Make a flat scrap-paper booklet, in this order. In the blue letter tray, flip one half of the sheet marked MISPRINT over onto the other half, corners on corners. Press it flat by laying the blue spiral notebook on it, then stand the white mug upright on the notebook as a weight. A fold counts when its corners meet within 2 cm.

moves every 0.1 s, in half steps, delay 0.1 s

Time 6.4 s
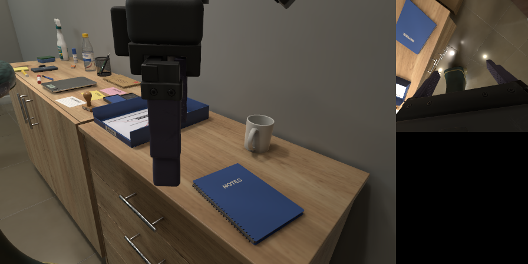C527 R495533305500600500501500400110e425447330

hold
R494508527500504500500
R485522565500510500500
R479530596500514500500
R478530602500516500500
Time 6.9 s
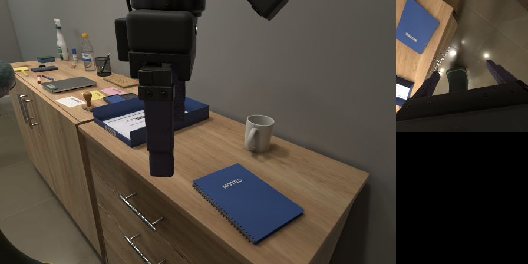C527 R493536313500600500496500400110e425445333

R478530600500516500500
R478532598500516500500
R478532600500516500500
R478532600500516500500
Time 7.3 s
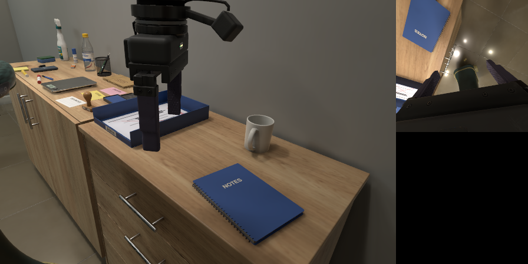C527 R488543335500600499484500401110e424439345

R478532600500516500500
R478532600500516502500
R478530600500516502500
R478532600502516500500
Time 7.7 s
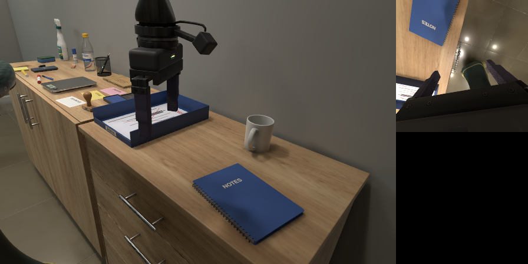C527 R484550357500600499472499404110e426437357

R478532598502516500500
R478532598500516500500
R478532600500516500500
R478532600500516500500
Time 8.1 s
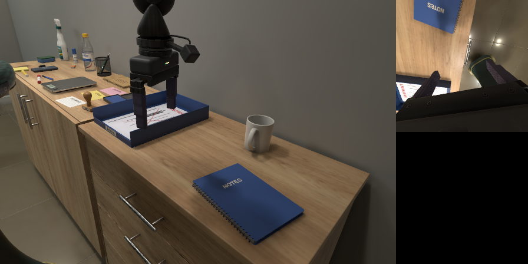C527 R479557378500600500461500408110e428438370

R478530600500514500500
R478530600500514500500
R478532600500516500500
R478532598500516500500
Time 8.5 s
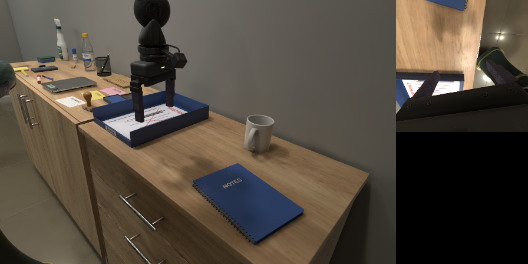C527 R475564400500600499451500413110e429441386

R478532598502516500500
R478532600502516500500
R478532598500516500500
R478532598500516500500
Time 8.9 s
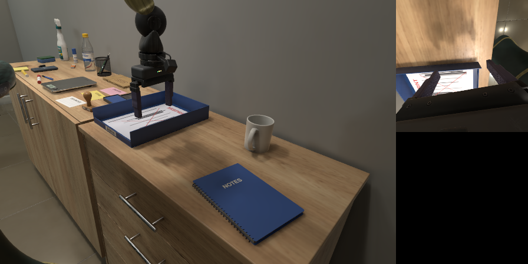C527 R470571421500600500440500420110e429447401

R477532596500514500500
R479534592500512500500e491538563
R481536588500510500500
R482538584502508500500
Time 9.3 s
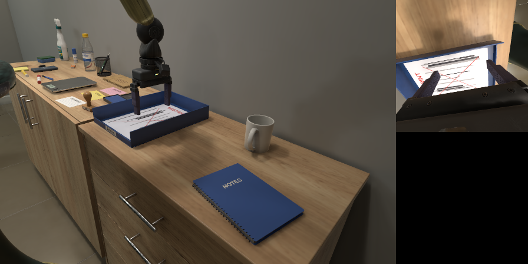C527 R466578442500600500432499426110e427455417

R482540578502506500500
R484542571
R485542565
R487542563
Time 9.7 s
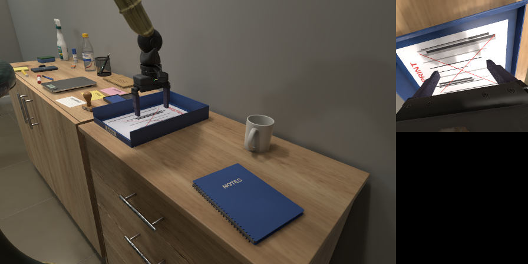C527 R462587458500600500430500429110e425464429

R490532547
R494516523
hold
hold
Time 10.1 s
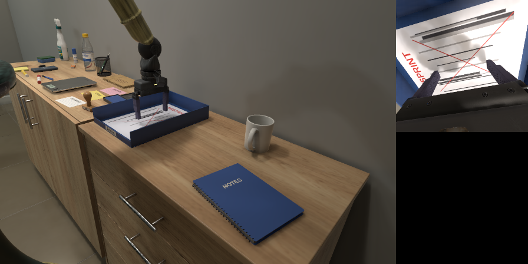C527 R461593466500600500430500429110e423472435

hold
hold
R502506498
R504518498
R506526498
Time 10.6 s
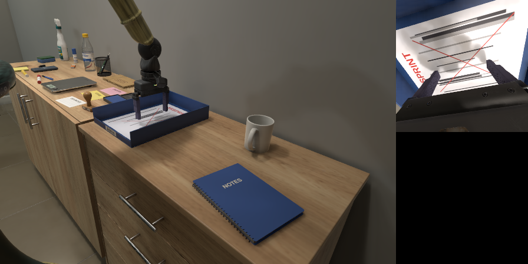C527 R461594466500600500430500429110e423473435

R506528498
R506524498
R502518498
R500518496
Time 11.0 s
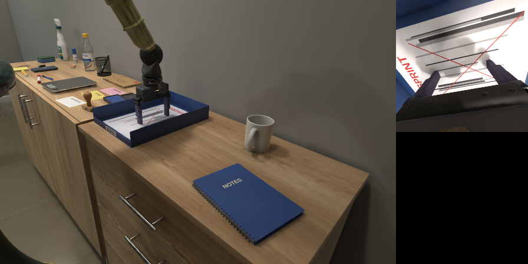C527 R462598466500600501430500429110e425477436

R500516496
R500514496
R500512496
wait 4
R500512496500502500490
R500512496500502500490
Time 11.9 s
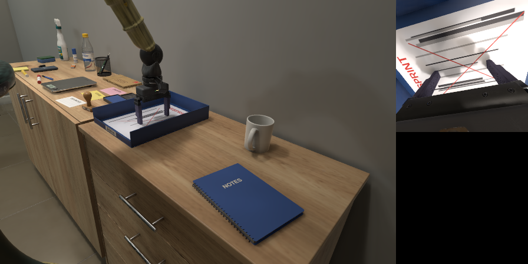C527 R462598466500600501430501429110e425477436

R500512498500500500490
R500512498500500500490
R498512498500500500490
R498512498500500500490
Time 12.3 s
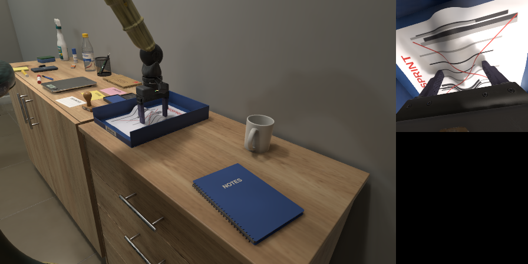C527 R462598465500600500429501429090e425477436

R498512500500500500490
R498512500500500500490
R498512500500500500490
R498512500500500502490
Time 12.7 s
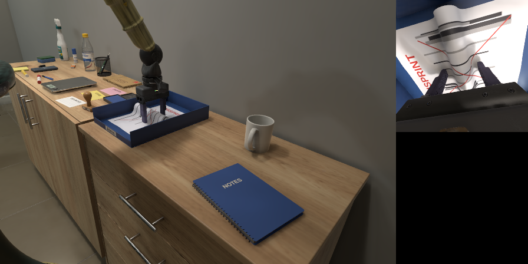C527 R462598465501600500429501429065e424477436

R498512498500500502490
R498512498500498500490
R498512498500498500490
R498512498500500500490
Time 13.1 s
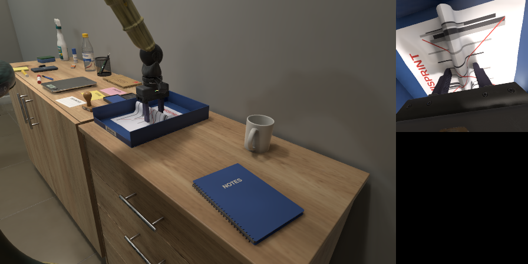C527 R462598465501600500430501429051e424477436

R500512500500500502490
R500512500500500502490
R500512500500500500490
R498512498500500500490
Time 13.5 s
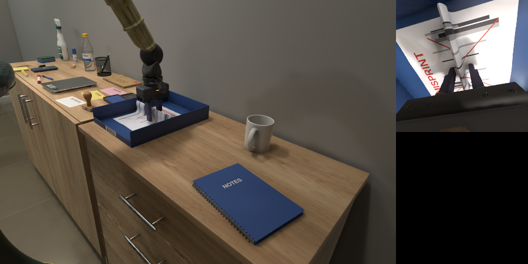C527 R462598466500600500430500429031e425477436

R498512498500500500490
R498512498500500502490
R498512498500500502492
R498512498500500500494
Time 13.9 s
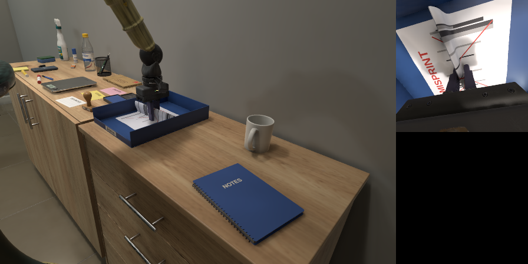C527 R462598465501600500430501429012e425477436

hold
hold
R500512500500500502495
hold
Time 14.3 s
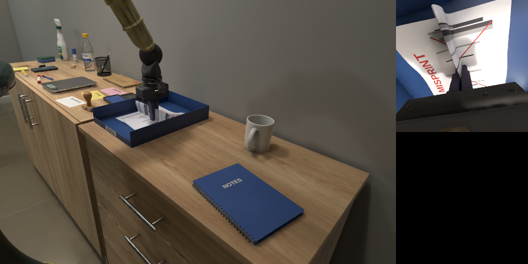C527 R462598465501600500430501429002e424477436

hold
hold
R504474504507500491500
R507446508517500483500
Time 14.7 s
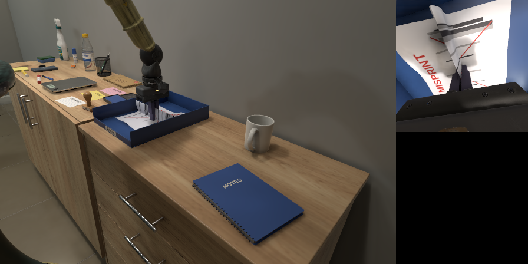C527 R462598465501600501430501429002e425477436

R509426511522500478500
R509426511526500476500
R513434517532500471500
R518442519537500465500
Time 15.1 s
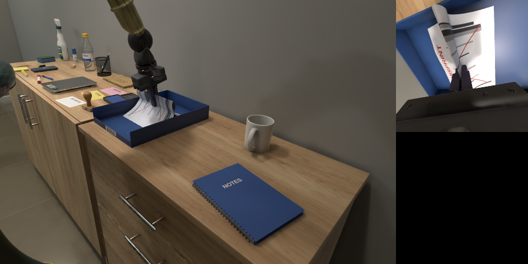C527 R464583468518597518432526431002e421462430

R520450519541500461500
R522456520545500456500
R522462522547502454500e532512471
R520466521547502454500e533532489
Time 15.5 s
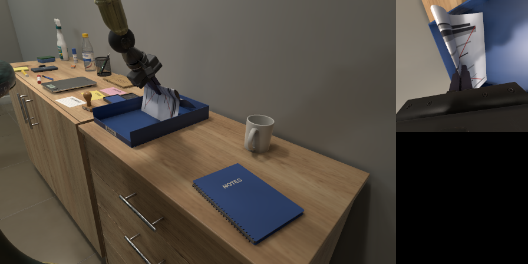C527 R469573472545577545446563445002e424455420

R518480521547500456500e539558505
R517500517545500456500
R513516513543500459500
R506526506537500465500
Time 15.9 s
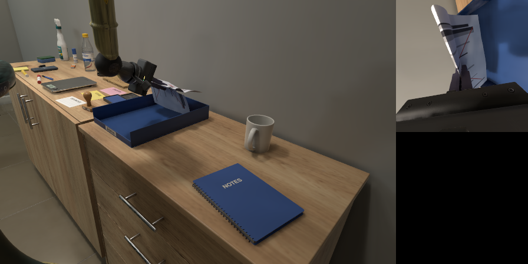C527 R472570476564542564471591470002e432466420

R495534492526500476500
R482540477
R472540470496500502500
R467540468487500513500
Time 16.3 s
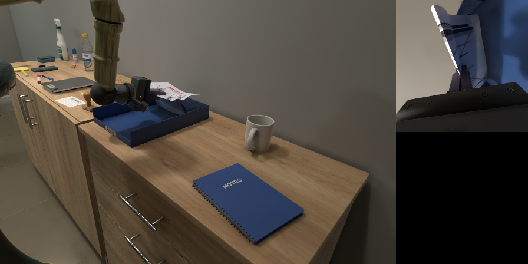C527 R470578473568523569484597484002e438485423

R472542472479500520500
R478544478472500526500
R483544483466500531500e484458503
R483542485465500535500e480454504
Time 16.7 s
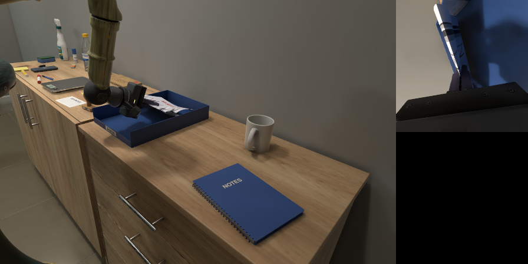C527 R464587467563545563469589468002e438484423

R485534487470500530538e484462501
R493516492
R498504498494500504500
hold
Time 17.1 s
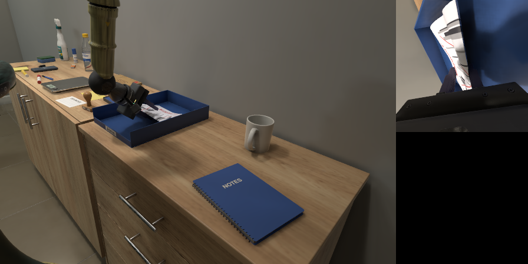C527 R462592465554564554455577455039e435477423

hold
hold
hold
hold
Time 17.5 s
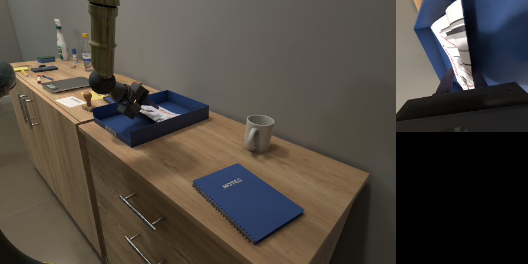C527 R462592465554565554454576454040e435477423

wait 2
R487496485
R472494470
R467490466
R469486468
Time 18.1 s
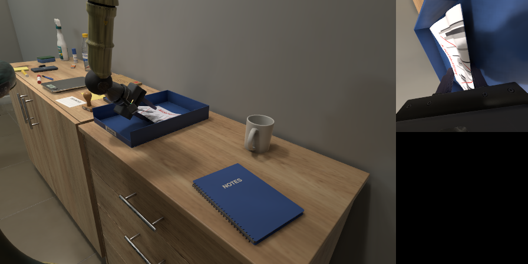C527 R459592462554565554454576454040e435476423

R478464478
R489442483502502500500
R505432482502504498500
R520438472502504498500e486440471
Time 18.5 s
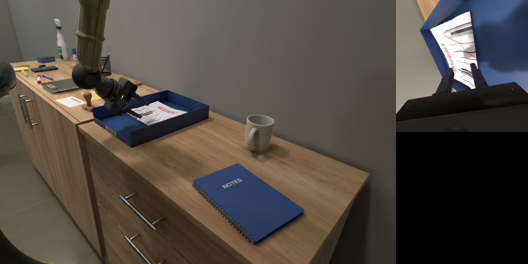C527 R454584457555564554454577455040e434469420

R539458455502504498500
R555480438502504498500
R566494425500504498500
R570498420500504498500
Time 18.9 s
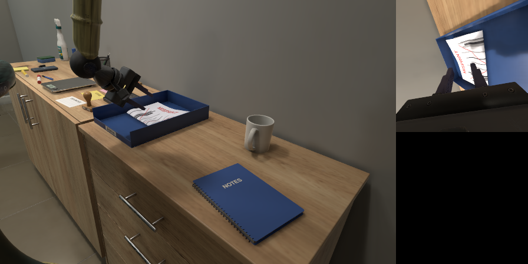C527 R461575448557563553454578457040e435460411

R570498420502504500500
R570500420502504500503
R570500418502504498500e523504430
R568500420502504498500e519506434
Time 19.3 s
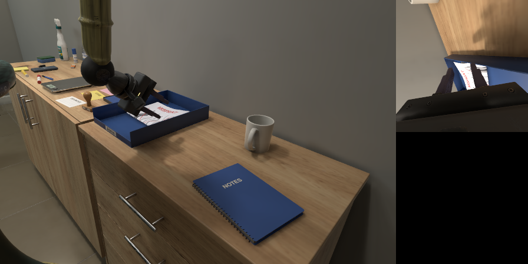C527 R476575431559562552453579459043e442460394

R568498420502504498500e517506430
R570498418500504498500e514506429
R570500418500504498500e513508431
R570500420502504498500e511512433
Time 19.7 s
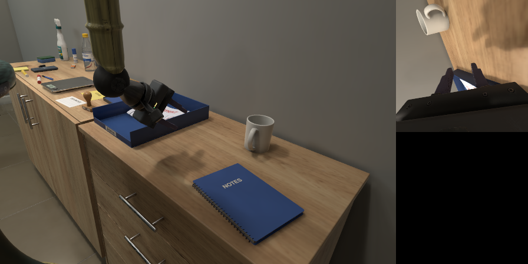C527 R491575413561561551453580461043e445461379

R568500420502504498500e509514435
R568498418502504498500e507516437
R570498418500504498500
R570498418500504498500
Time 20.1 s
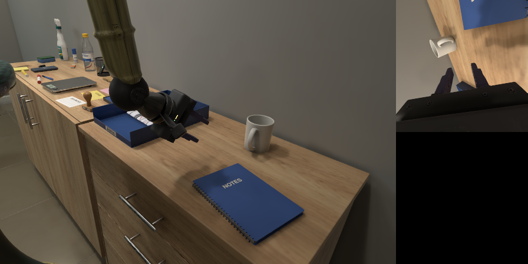C527 R506575396564559550453581464043e447464365

R570498420502504498500
R568498420502506498500
R564502423
R561506427500504498500e507538463
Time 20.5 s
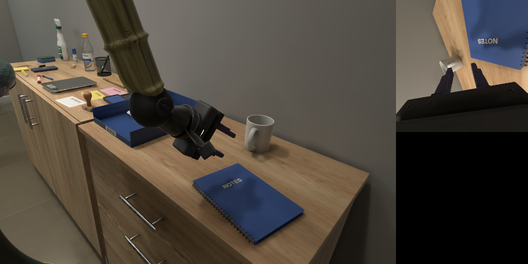C527 R521575379566558548453581466043e448470352

R549518440
R537530457502502500500
R524546474
R511552487500502498500
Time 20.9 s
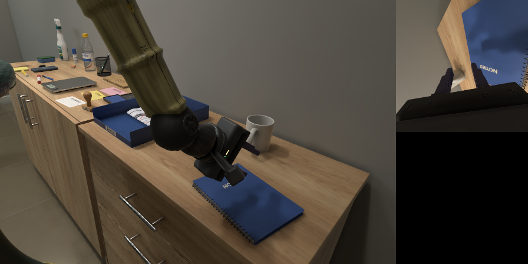C527 R531579366566558548453582467043e450479345

R504536498
hold
hold
hold
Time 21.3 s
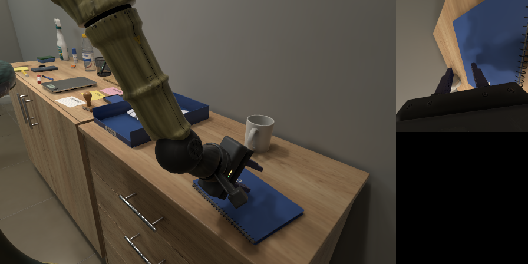C527 R533587364567557547453582467043e452487344

R500500500
hold
R498506500
R494518500
R494522500
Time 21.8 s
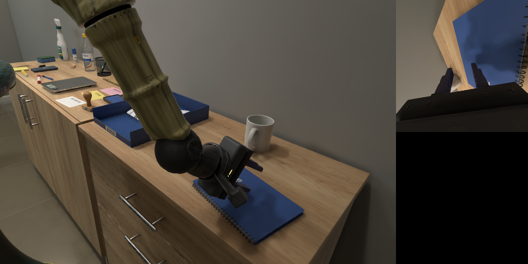C527 R533587364567557547453582467043e452487344

R496516500
R500510500
R500512500500500502500
R486510497500500502503
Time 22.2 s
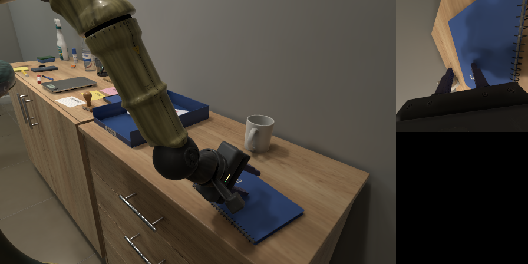C527 R532590364568557547454582467042e452489344

R461510493500500502503
R439512487
R432512483
R434512483
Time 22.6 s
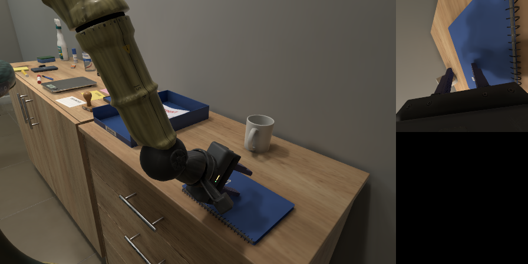C527 R525589363568556547454583468043e451486342

R435510487
R435510487
R435510487
R447510488
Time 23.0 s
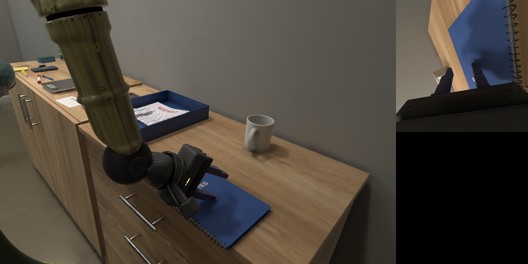C527 R512589360568556547454583468044e448481338

R469510492
hold
hold
R498490500
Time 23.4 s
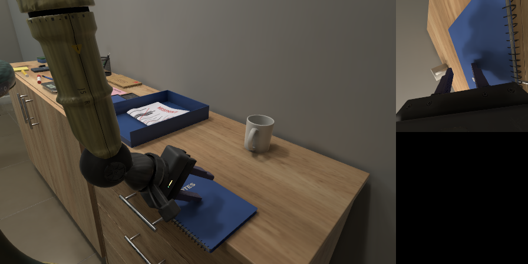C527 R506589359568556547454583468043e447480336

R492480495500498502500
R474480474509494491500
R452490452517492481500
R441496436522492476500
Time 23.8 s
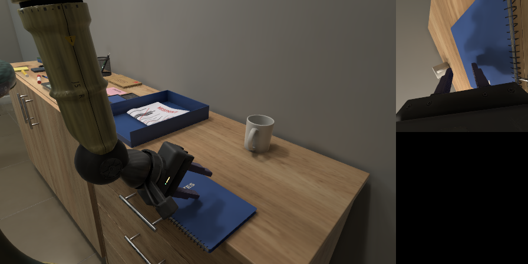C527 R503586357568554549456584469045e445478333

R439498439522490476500
R443502444522490476500
R452510452522490474500
R465526463522490474500
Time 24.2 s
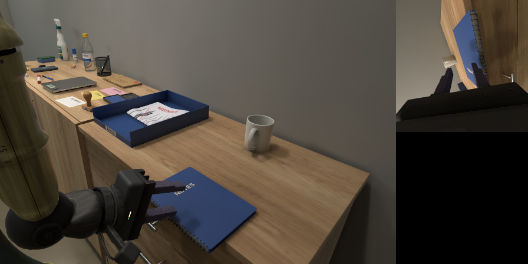C527 R491586344572533561474595481045e438489314

R478540478520492476500
R489546491518492479500
R498542498517494483500
R509530509511496489500
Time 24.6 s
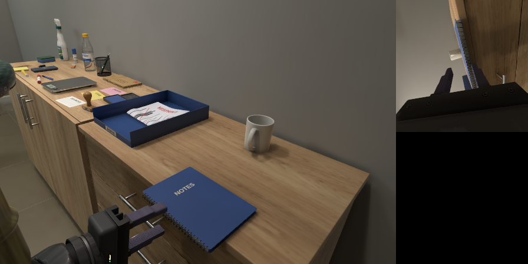C527 R485593339572510569492600494045e432510304

R520516521506498494500
R526504528
R530502530
R531500532
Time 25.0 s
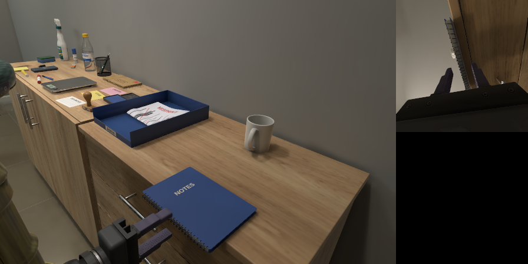C527 R489598343570501571498600500045e433520306

R528500530
R520500519
hold
hold
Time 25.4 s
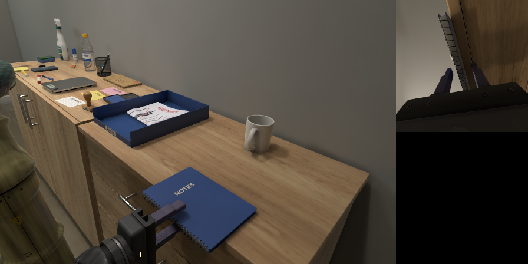C527 R495598348570502571498600500045e436520310

R498498498500500500460
R498498500500500500460
R500500500500500500461
R500500500
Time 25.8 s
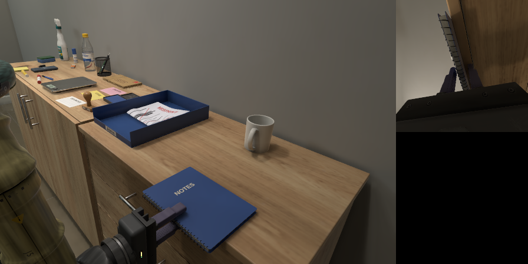C527 R494598348570502571498600500017e436520310

hold
hold
R500498500
R500478500
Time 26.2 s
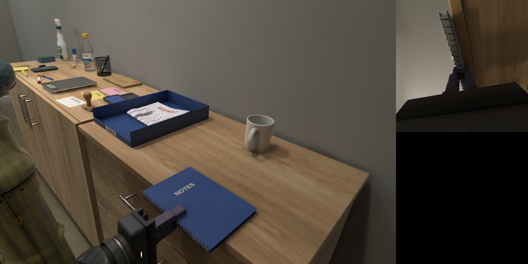C527 R494598348570501571500600500013e436521310

R500454502498500504500
R502438504496500504500
R504436504492500507500
R506434506489498511500
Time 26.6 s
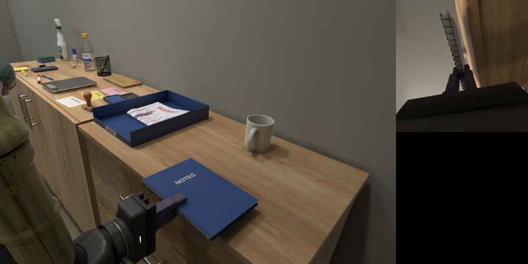C527 R495588349571506570495600497013e437510310

R507432508485498515500
R507432510483500515500
R504438506485500513500
R502460504493498509500
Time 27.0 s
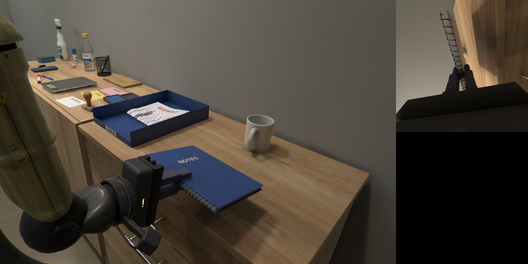C527 R496575350569523569483597485013e438488315

hold
R502498500
hold
R496496506
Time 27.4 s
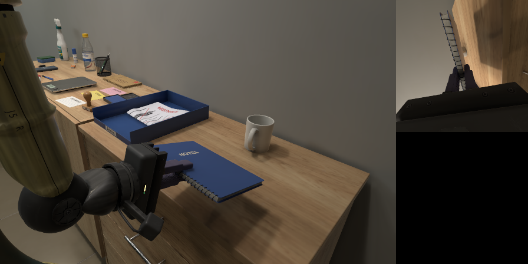C527 R497572350568526569480596482013e438480318

R483494541
R468492579
R459490597502500498500
R457490598
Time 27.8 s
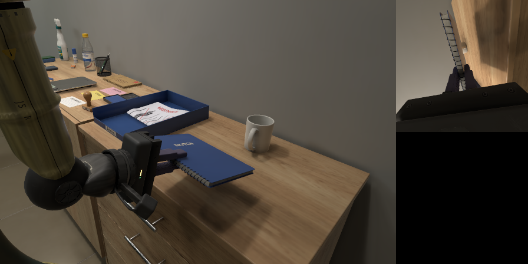C527 R493571361568526568481597482013e439478320

R459490597502498498500
R459490597
R459490597
R459490597e524506548
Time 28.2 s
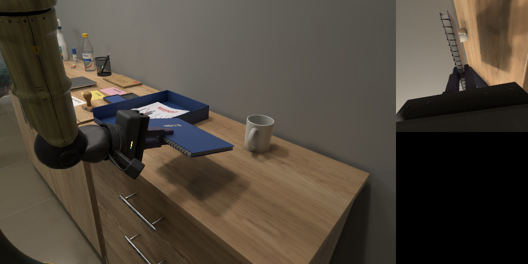C527 R484569382568526568481597482013e442476327

R459490595504498498500e529510558
R459490595e526514556
R459490597
R459490597
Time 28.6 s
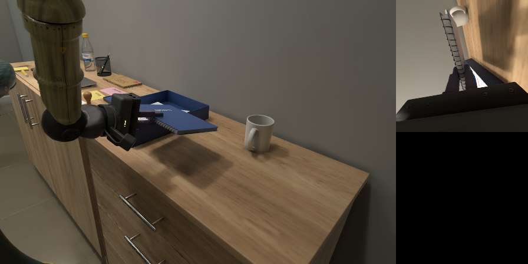C527 R476567403568525569482597483013e448478339

R459490597
R459490595502500498500
R459488595
R459490595e515520589
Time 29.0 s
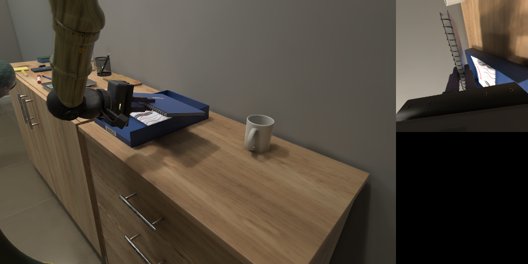C527 R468566423569524568483597483013e453482354

R459490597
R459490597
R463494589
R470500583
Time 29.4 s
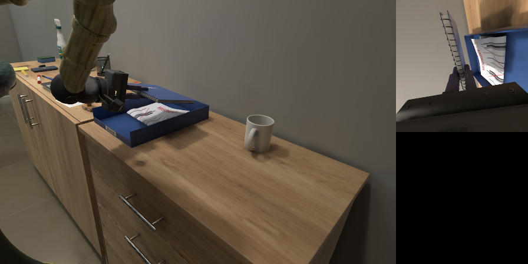C527 R459564444569524568483597483013e455486373

R481514568498500502500
R494528553496500504500
R507542538494498506500
R516552527491498509500
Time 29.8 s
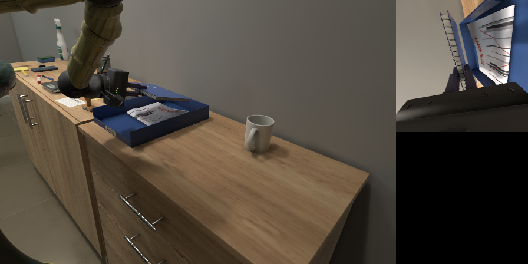C527 R457569458568528568480596480013e455491386

R518552519491500511500
R515548515493500509500
R513538511492500507500
R511530509490502507540
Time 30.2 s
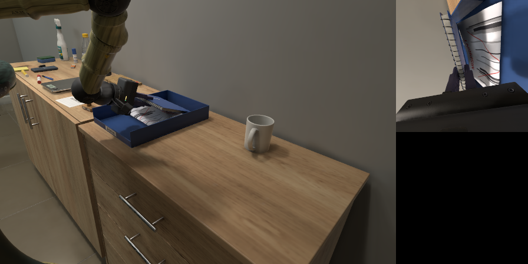C527 R460581462565538566473593473013e455495389

R504516506494502504540
R500504502500500502536
hold
R500500498498500502500
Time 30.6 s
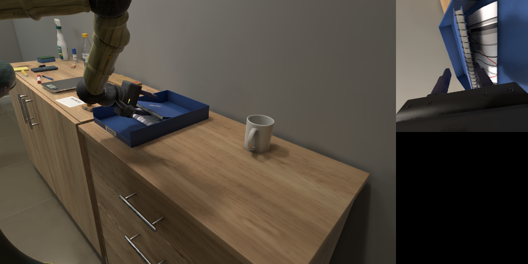C527 R462584463565542564470591471055e454496391

R500506500489500509500
R500514502481500518500
R500518502476500524500
R500520500474500526500
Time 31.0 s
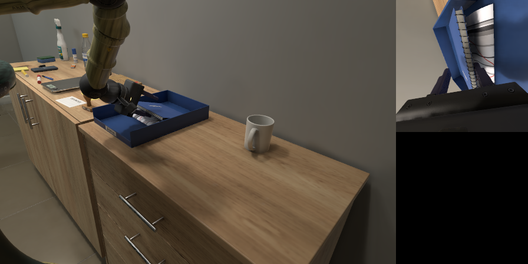C527 R462586463560553559462585462055e453492392

R500516500476500524500
R496516498478500524500
R491510493481500520500
R485506487487500513500
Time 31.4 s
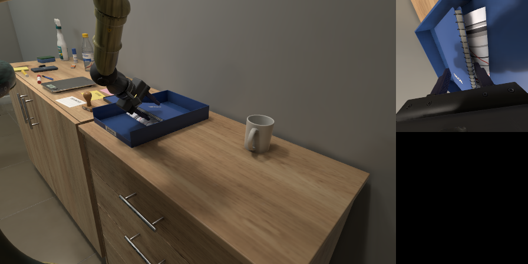C527 R461590463549572548449569449055e450482396

R480502479
R476498476
R474498474
R476498476
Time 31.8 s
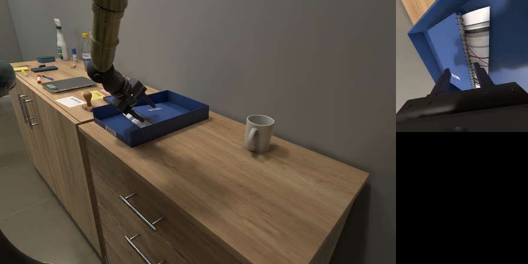C527 R457590459546576545446565447055e449478397

R485498485
hold
hold
hold
R504464496489488491500
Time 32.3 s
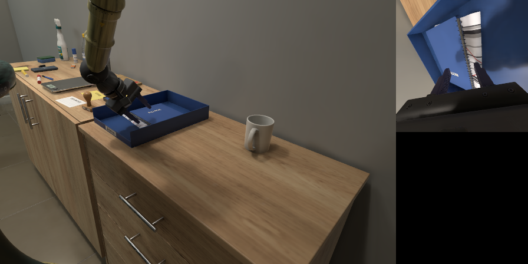C527 R454590456546576545446565447055e449478395

R513428491479476484505
R531424482474472480500
R550444470476472480508
R575466458476472480500
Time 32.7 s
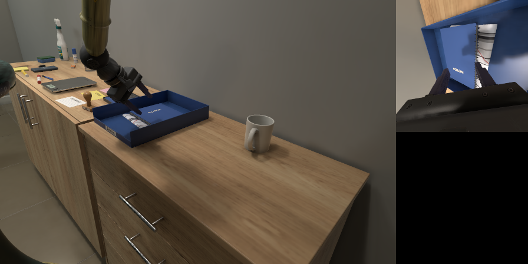C527 R458579454548577543461562432060e442463397

R590478449476472480507
R596482446476472480500
R598484446476472480507
R598484446476472480500
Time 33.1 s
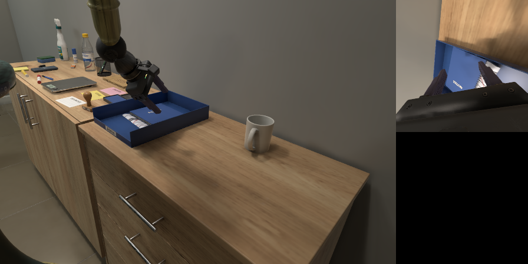C527 R475573444550577539485553416075e439455391

R598484444476474480507
R598484446476474480500
R598484446476472480507
R596484446476472480500
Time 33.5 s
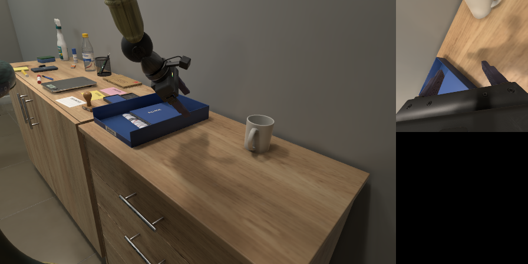C527 R497570432554576536510537408089e440455385

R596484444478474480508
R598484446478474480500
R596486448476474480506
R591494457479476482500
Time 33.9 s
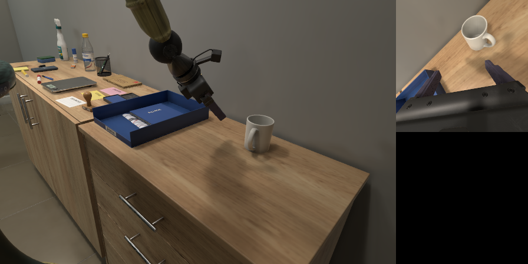C527 R517566420557574535534518407104e444459376

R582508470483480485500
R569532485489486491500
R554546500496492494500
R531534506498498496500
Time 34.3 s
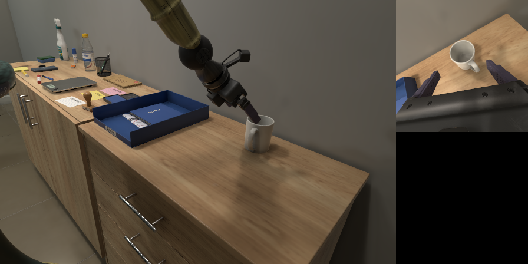C527 R535569414559573534549501413110e450470369

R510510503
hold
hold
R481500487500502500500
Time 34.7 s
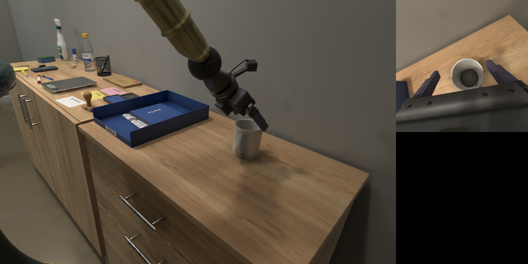C527 R539573414560572534550499413110e452476370

R462500473
R449498464500504500500
R451498462
R468500476
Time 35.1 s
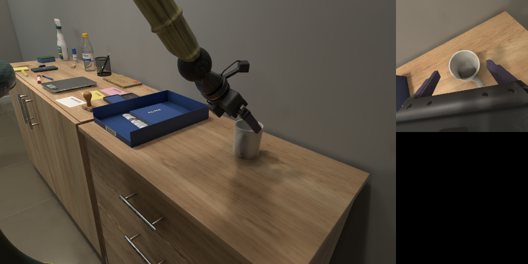C527 R532573409561572533548499412110e450471369

hold
hold
hold
R515516509502502500500
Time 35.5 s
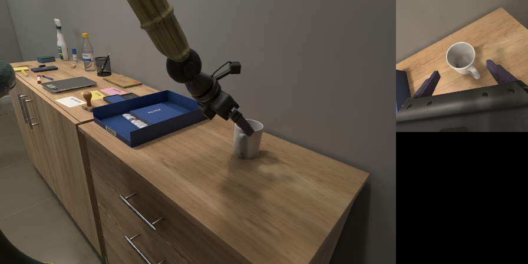C527 R529573406561572532547499412110e449468368

R529532516
R536542519
R535540517
R531534516
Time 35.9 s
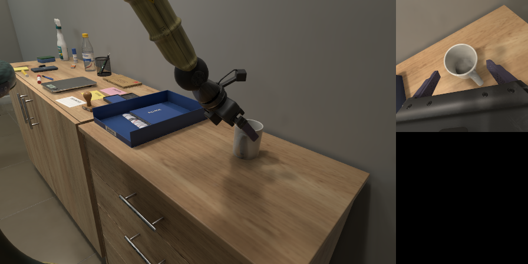C527 R534579409561572533547500412110e452476369

R529532516
R525528514
R519522511
R510512505
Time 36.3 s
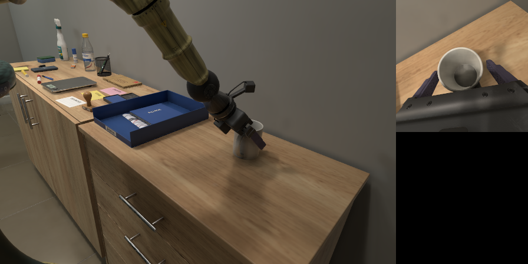C527 R540586412561572533547500412110e455486371

hold
hold
R500498500500500500460
R500498500500500500460
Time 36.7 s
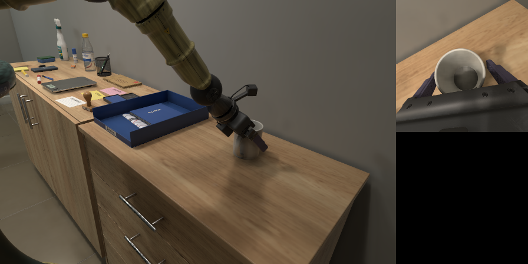C527 R541588413561572533547500412110e456489372

R500498500500500500460
R500498498500500500460
R500496498500500500490
R500478500500500500490
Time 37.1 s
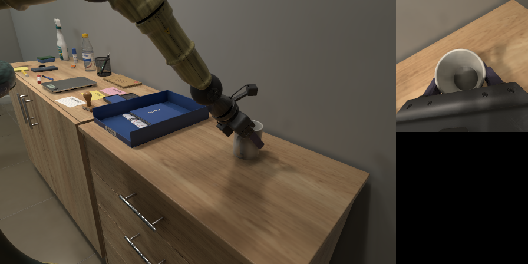C527 R541588413561572533547500412078e456489372

R500458500500500500490
R500438500
R498430498
R498426498
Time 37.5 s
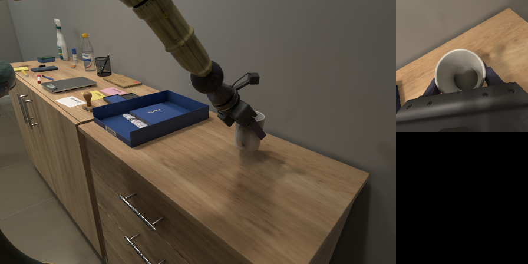C527 R541579413561572533547500412078e454483371

R498428500
R500454502
R500482500
hold
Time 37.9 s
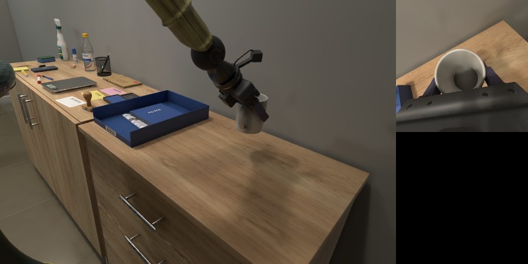C527 R541567413561572533547500412078e451473370

hold
R462500529
R426500558
R407496571
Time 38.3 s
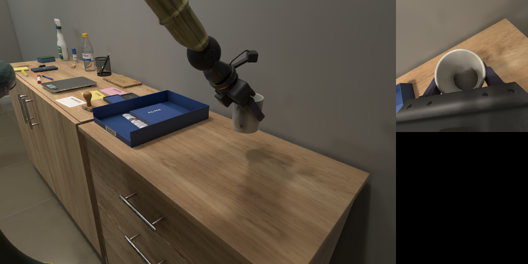C527 R537568417561572533547501412078e450471372

R409496567
R413498563
R413500565
R411500567
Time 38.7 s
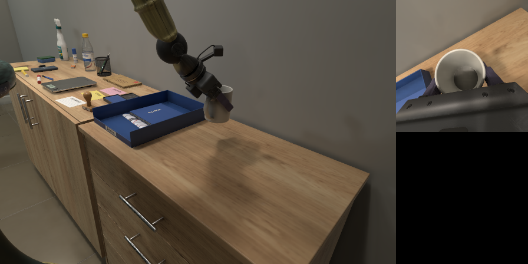C527 R518567431561572533547500412078e443461391

R411498567
R411498567
R411498565
R411498565
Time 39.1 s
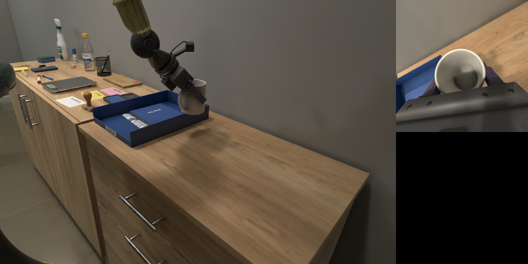C527 R499567446562572533547500412078e433455408

R413498565500500502500
R413500565
R413500565
R420508558
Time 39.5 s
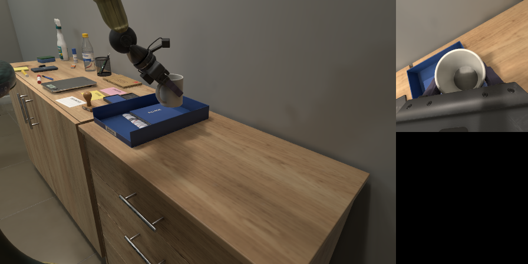C527 R481567460561572533547501412078e420452423

R434518549
R458542529
R481558514
R496560502
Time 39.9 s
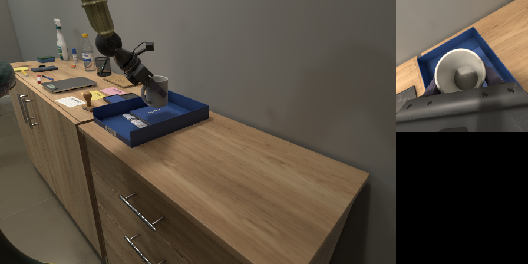C527 R469574469561572532546500411078e411455434

R500548500
R498526500
hold
hold
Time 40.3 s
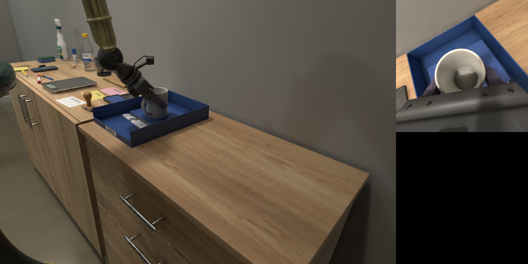C527 R469582469561572533547500412078e415464438

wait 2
R500498498
R500500498
R500504498
R500508500
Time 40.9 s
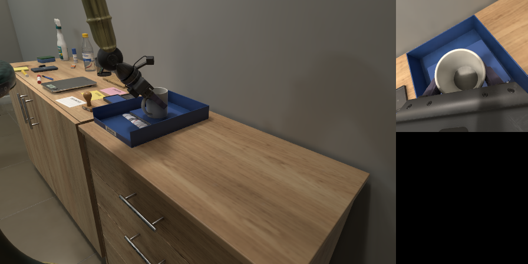C527 R469583469561572533547500412078e415464438

R498508500
R498510500
R498514500
R500498500500500500500
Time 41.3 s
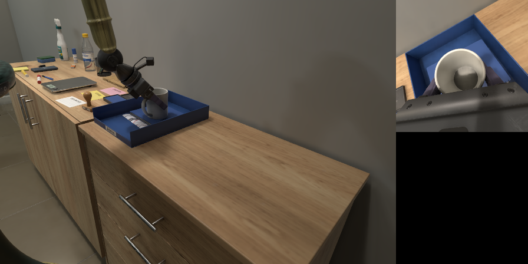C527 R469583469562572533547500412078e415465438

hold
hold
hold
hold
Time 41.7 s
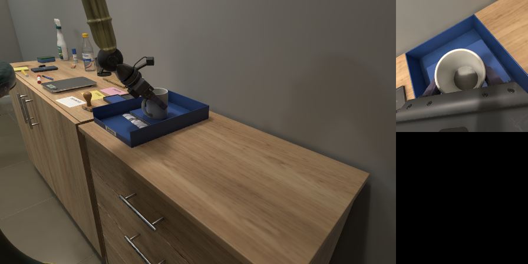C527 R469583469562572533547500412078e415465438

hold
R498500500500498500532
hold
hold
hold
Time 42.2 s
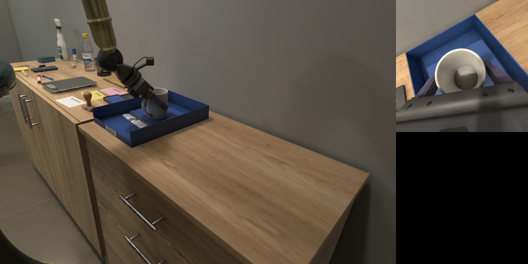C527 R469583469561572533547500412109e415465438

R492490495
R473468484
R456448477
R452436474
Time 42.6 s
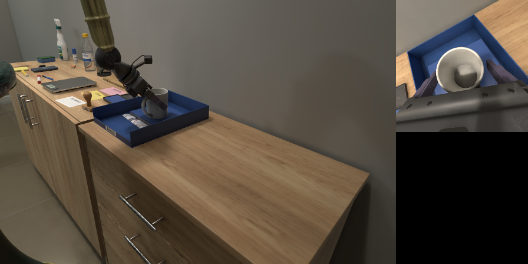C527 R466580467561572533547500412110e414462437

R456432475
R462424479
R467416483
R469412482
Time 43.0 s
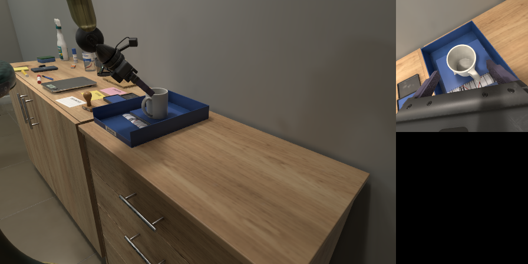C527 R457566462561572533547500412110e405447431

R475424486
R487458493
hold
hold
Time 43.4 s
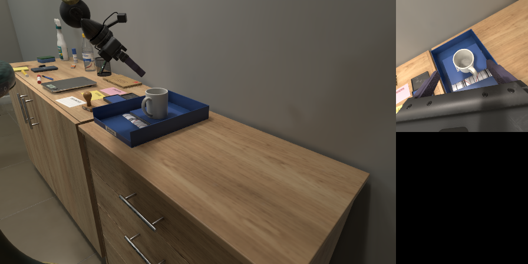C527 R452551460561572533547500412110e395434423

hold
hold
hold
hold
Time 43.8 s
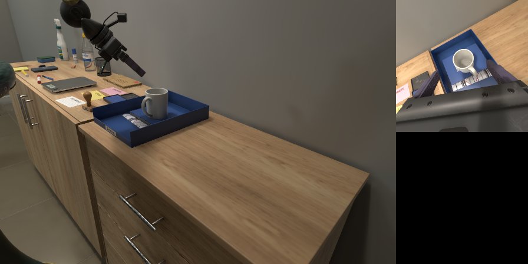C527 R452551460561572533547500412110e395435423

hold
hold
hold
hold
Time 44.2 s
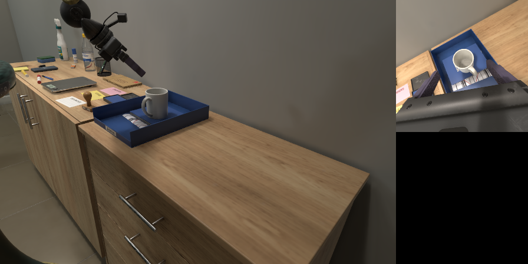C527 R452551460561572533547500412110e395435424

hold
hold
hold
hold
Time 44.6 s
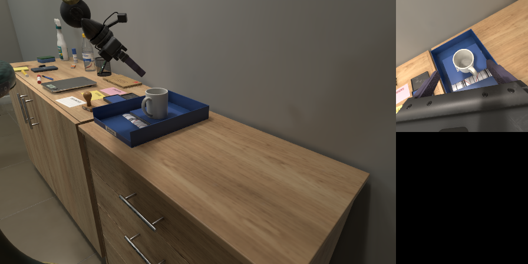C527 R452551460561572533547500412110e395435424

done
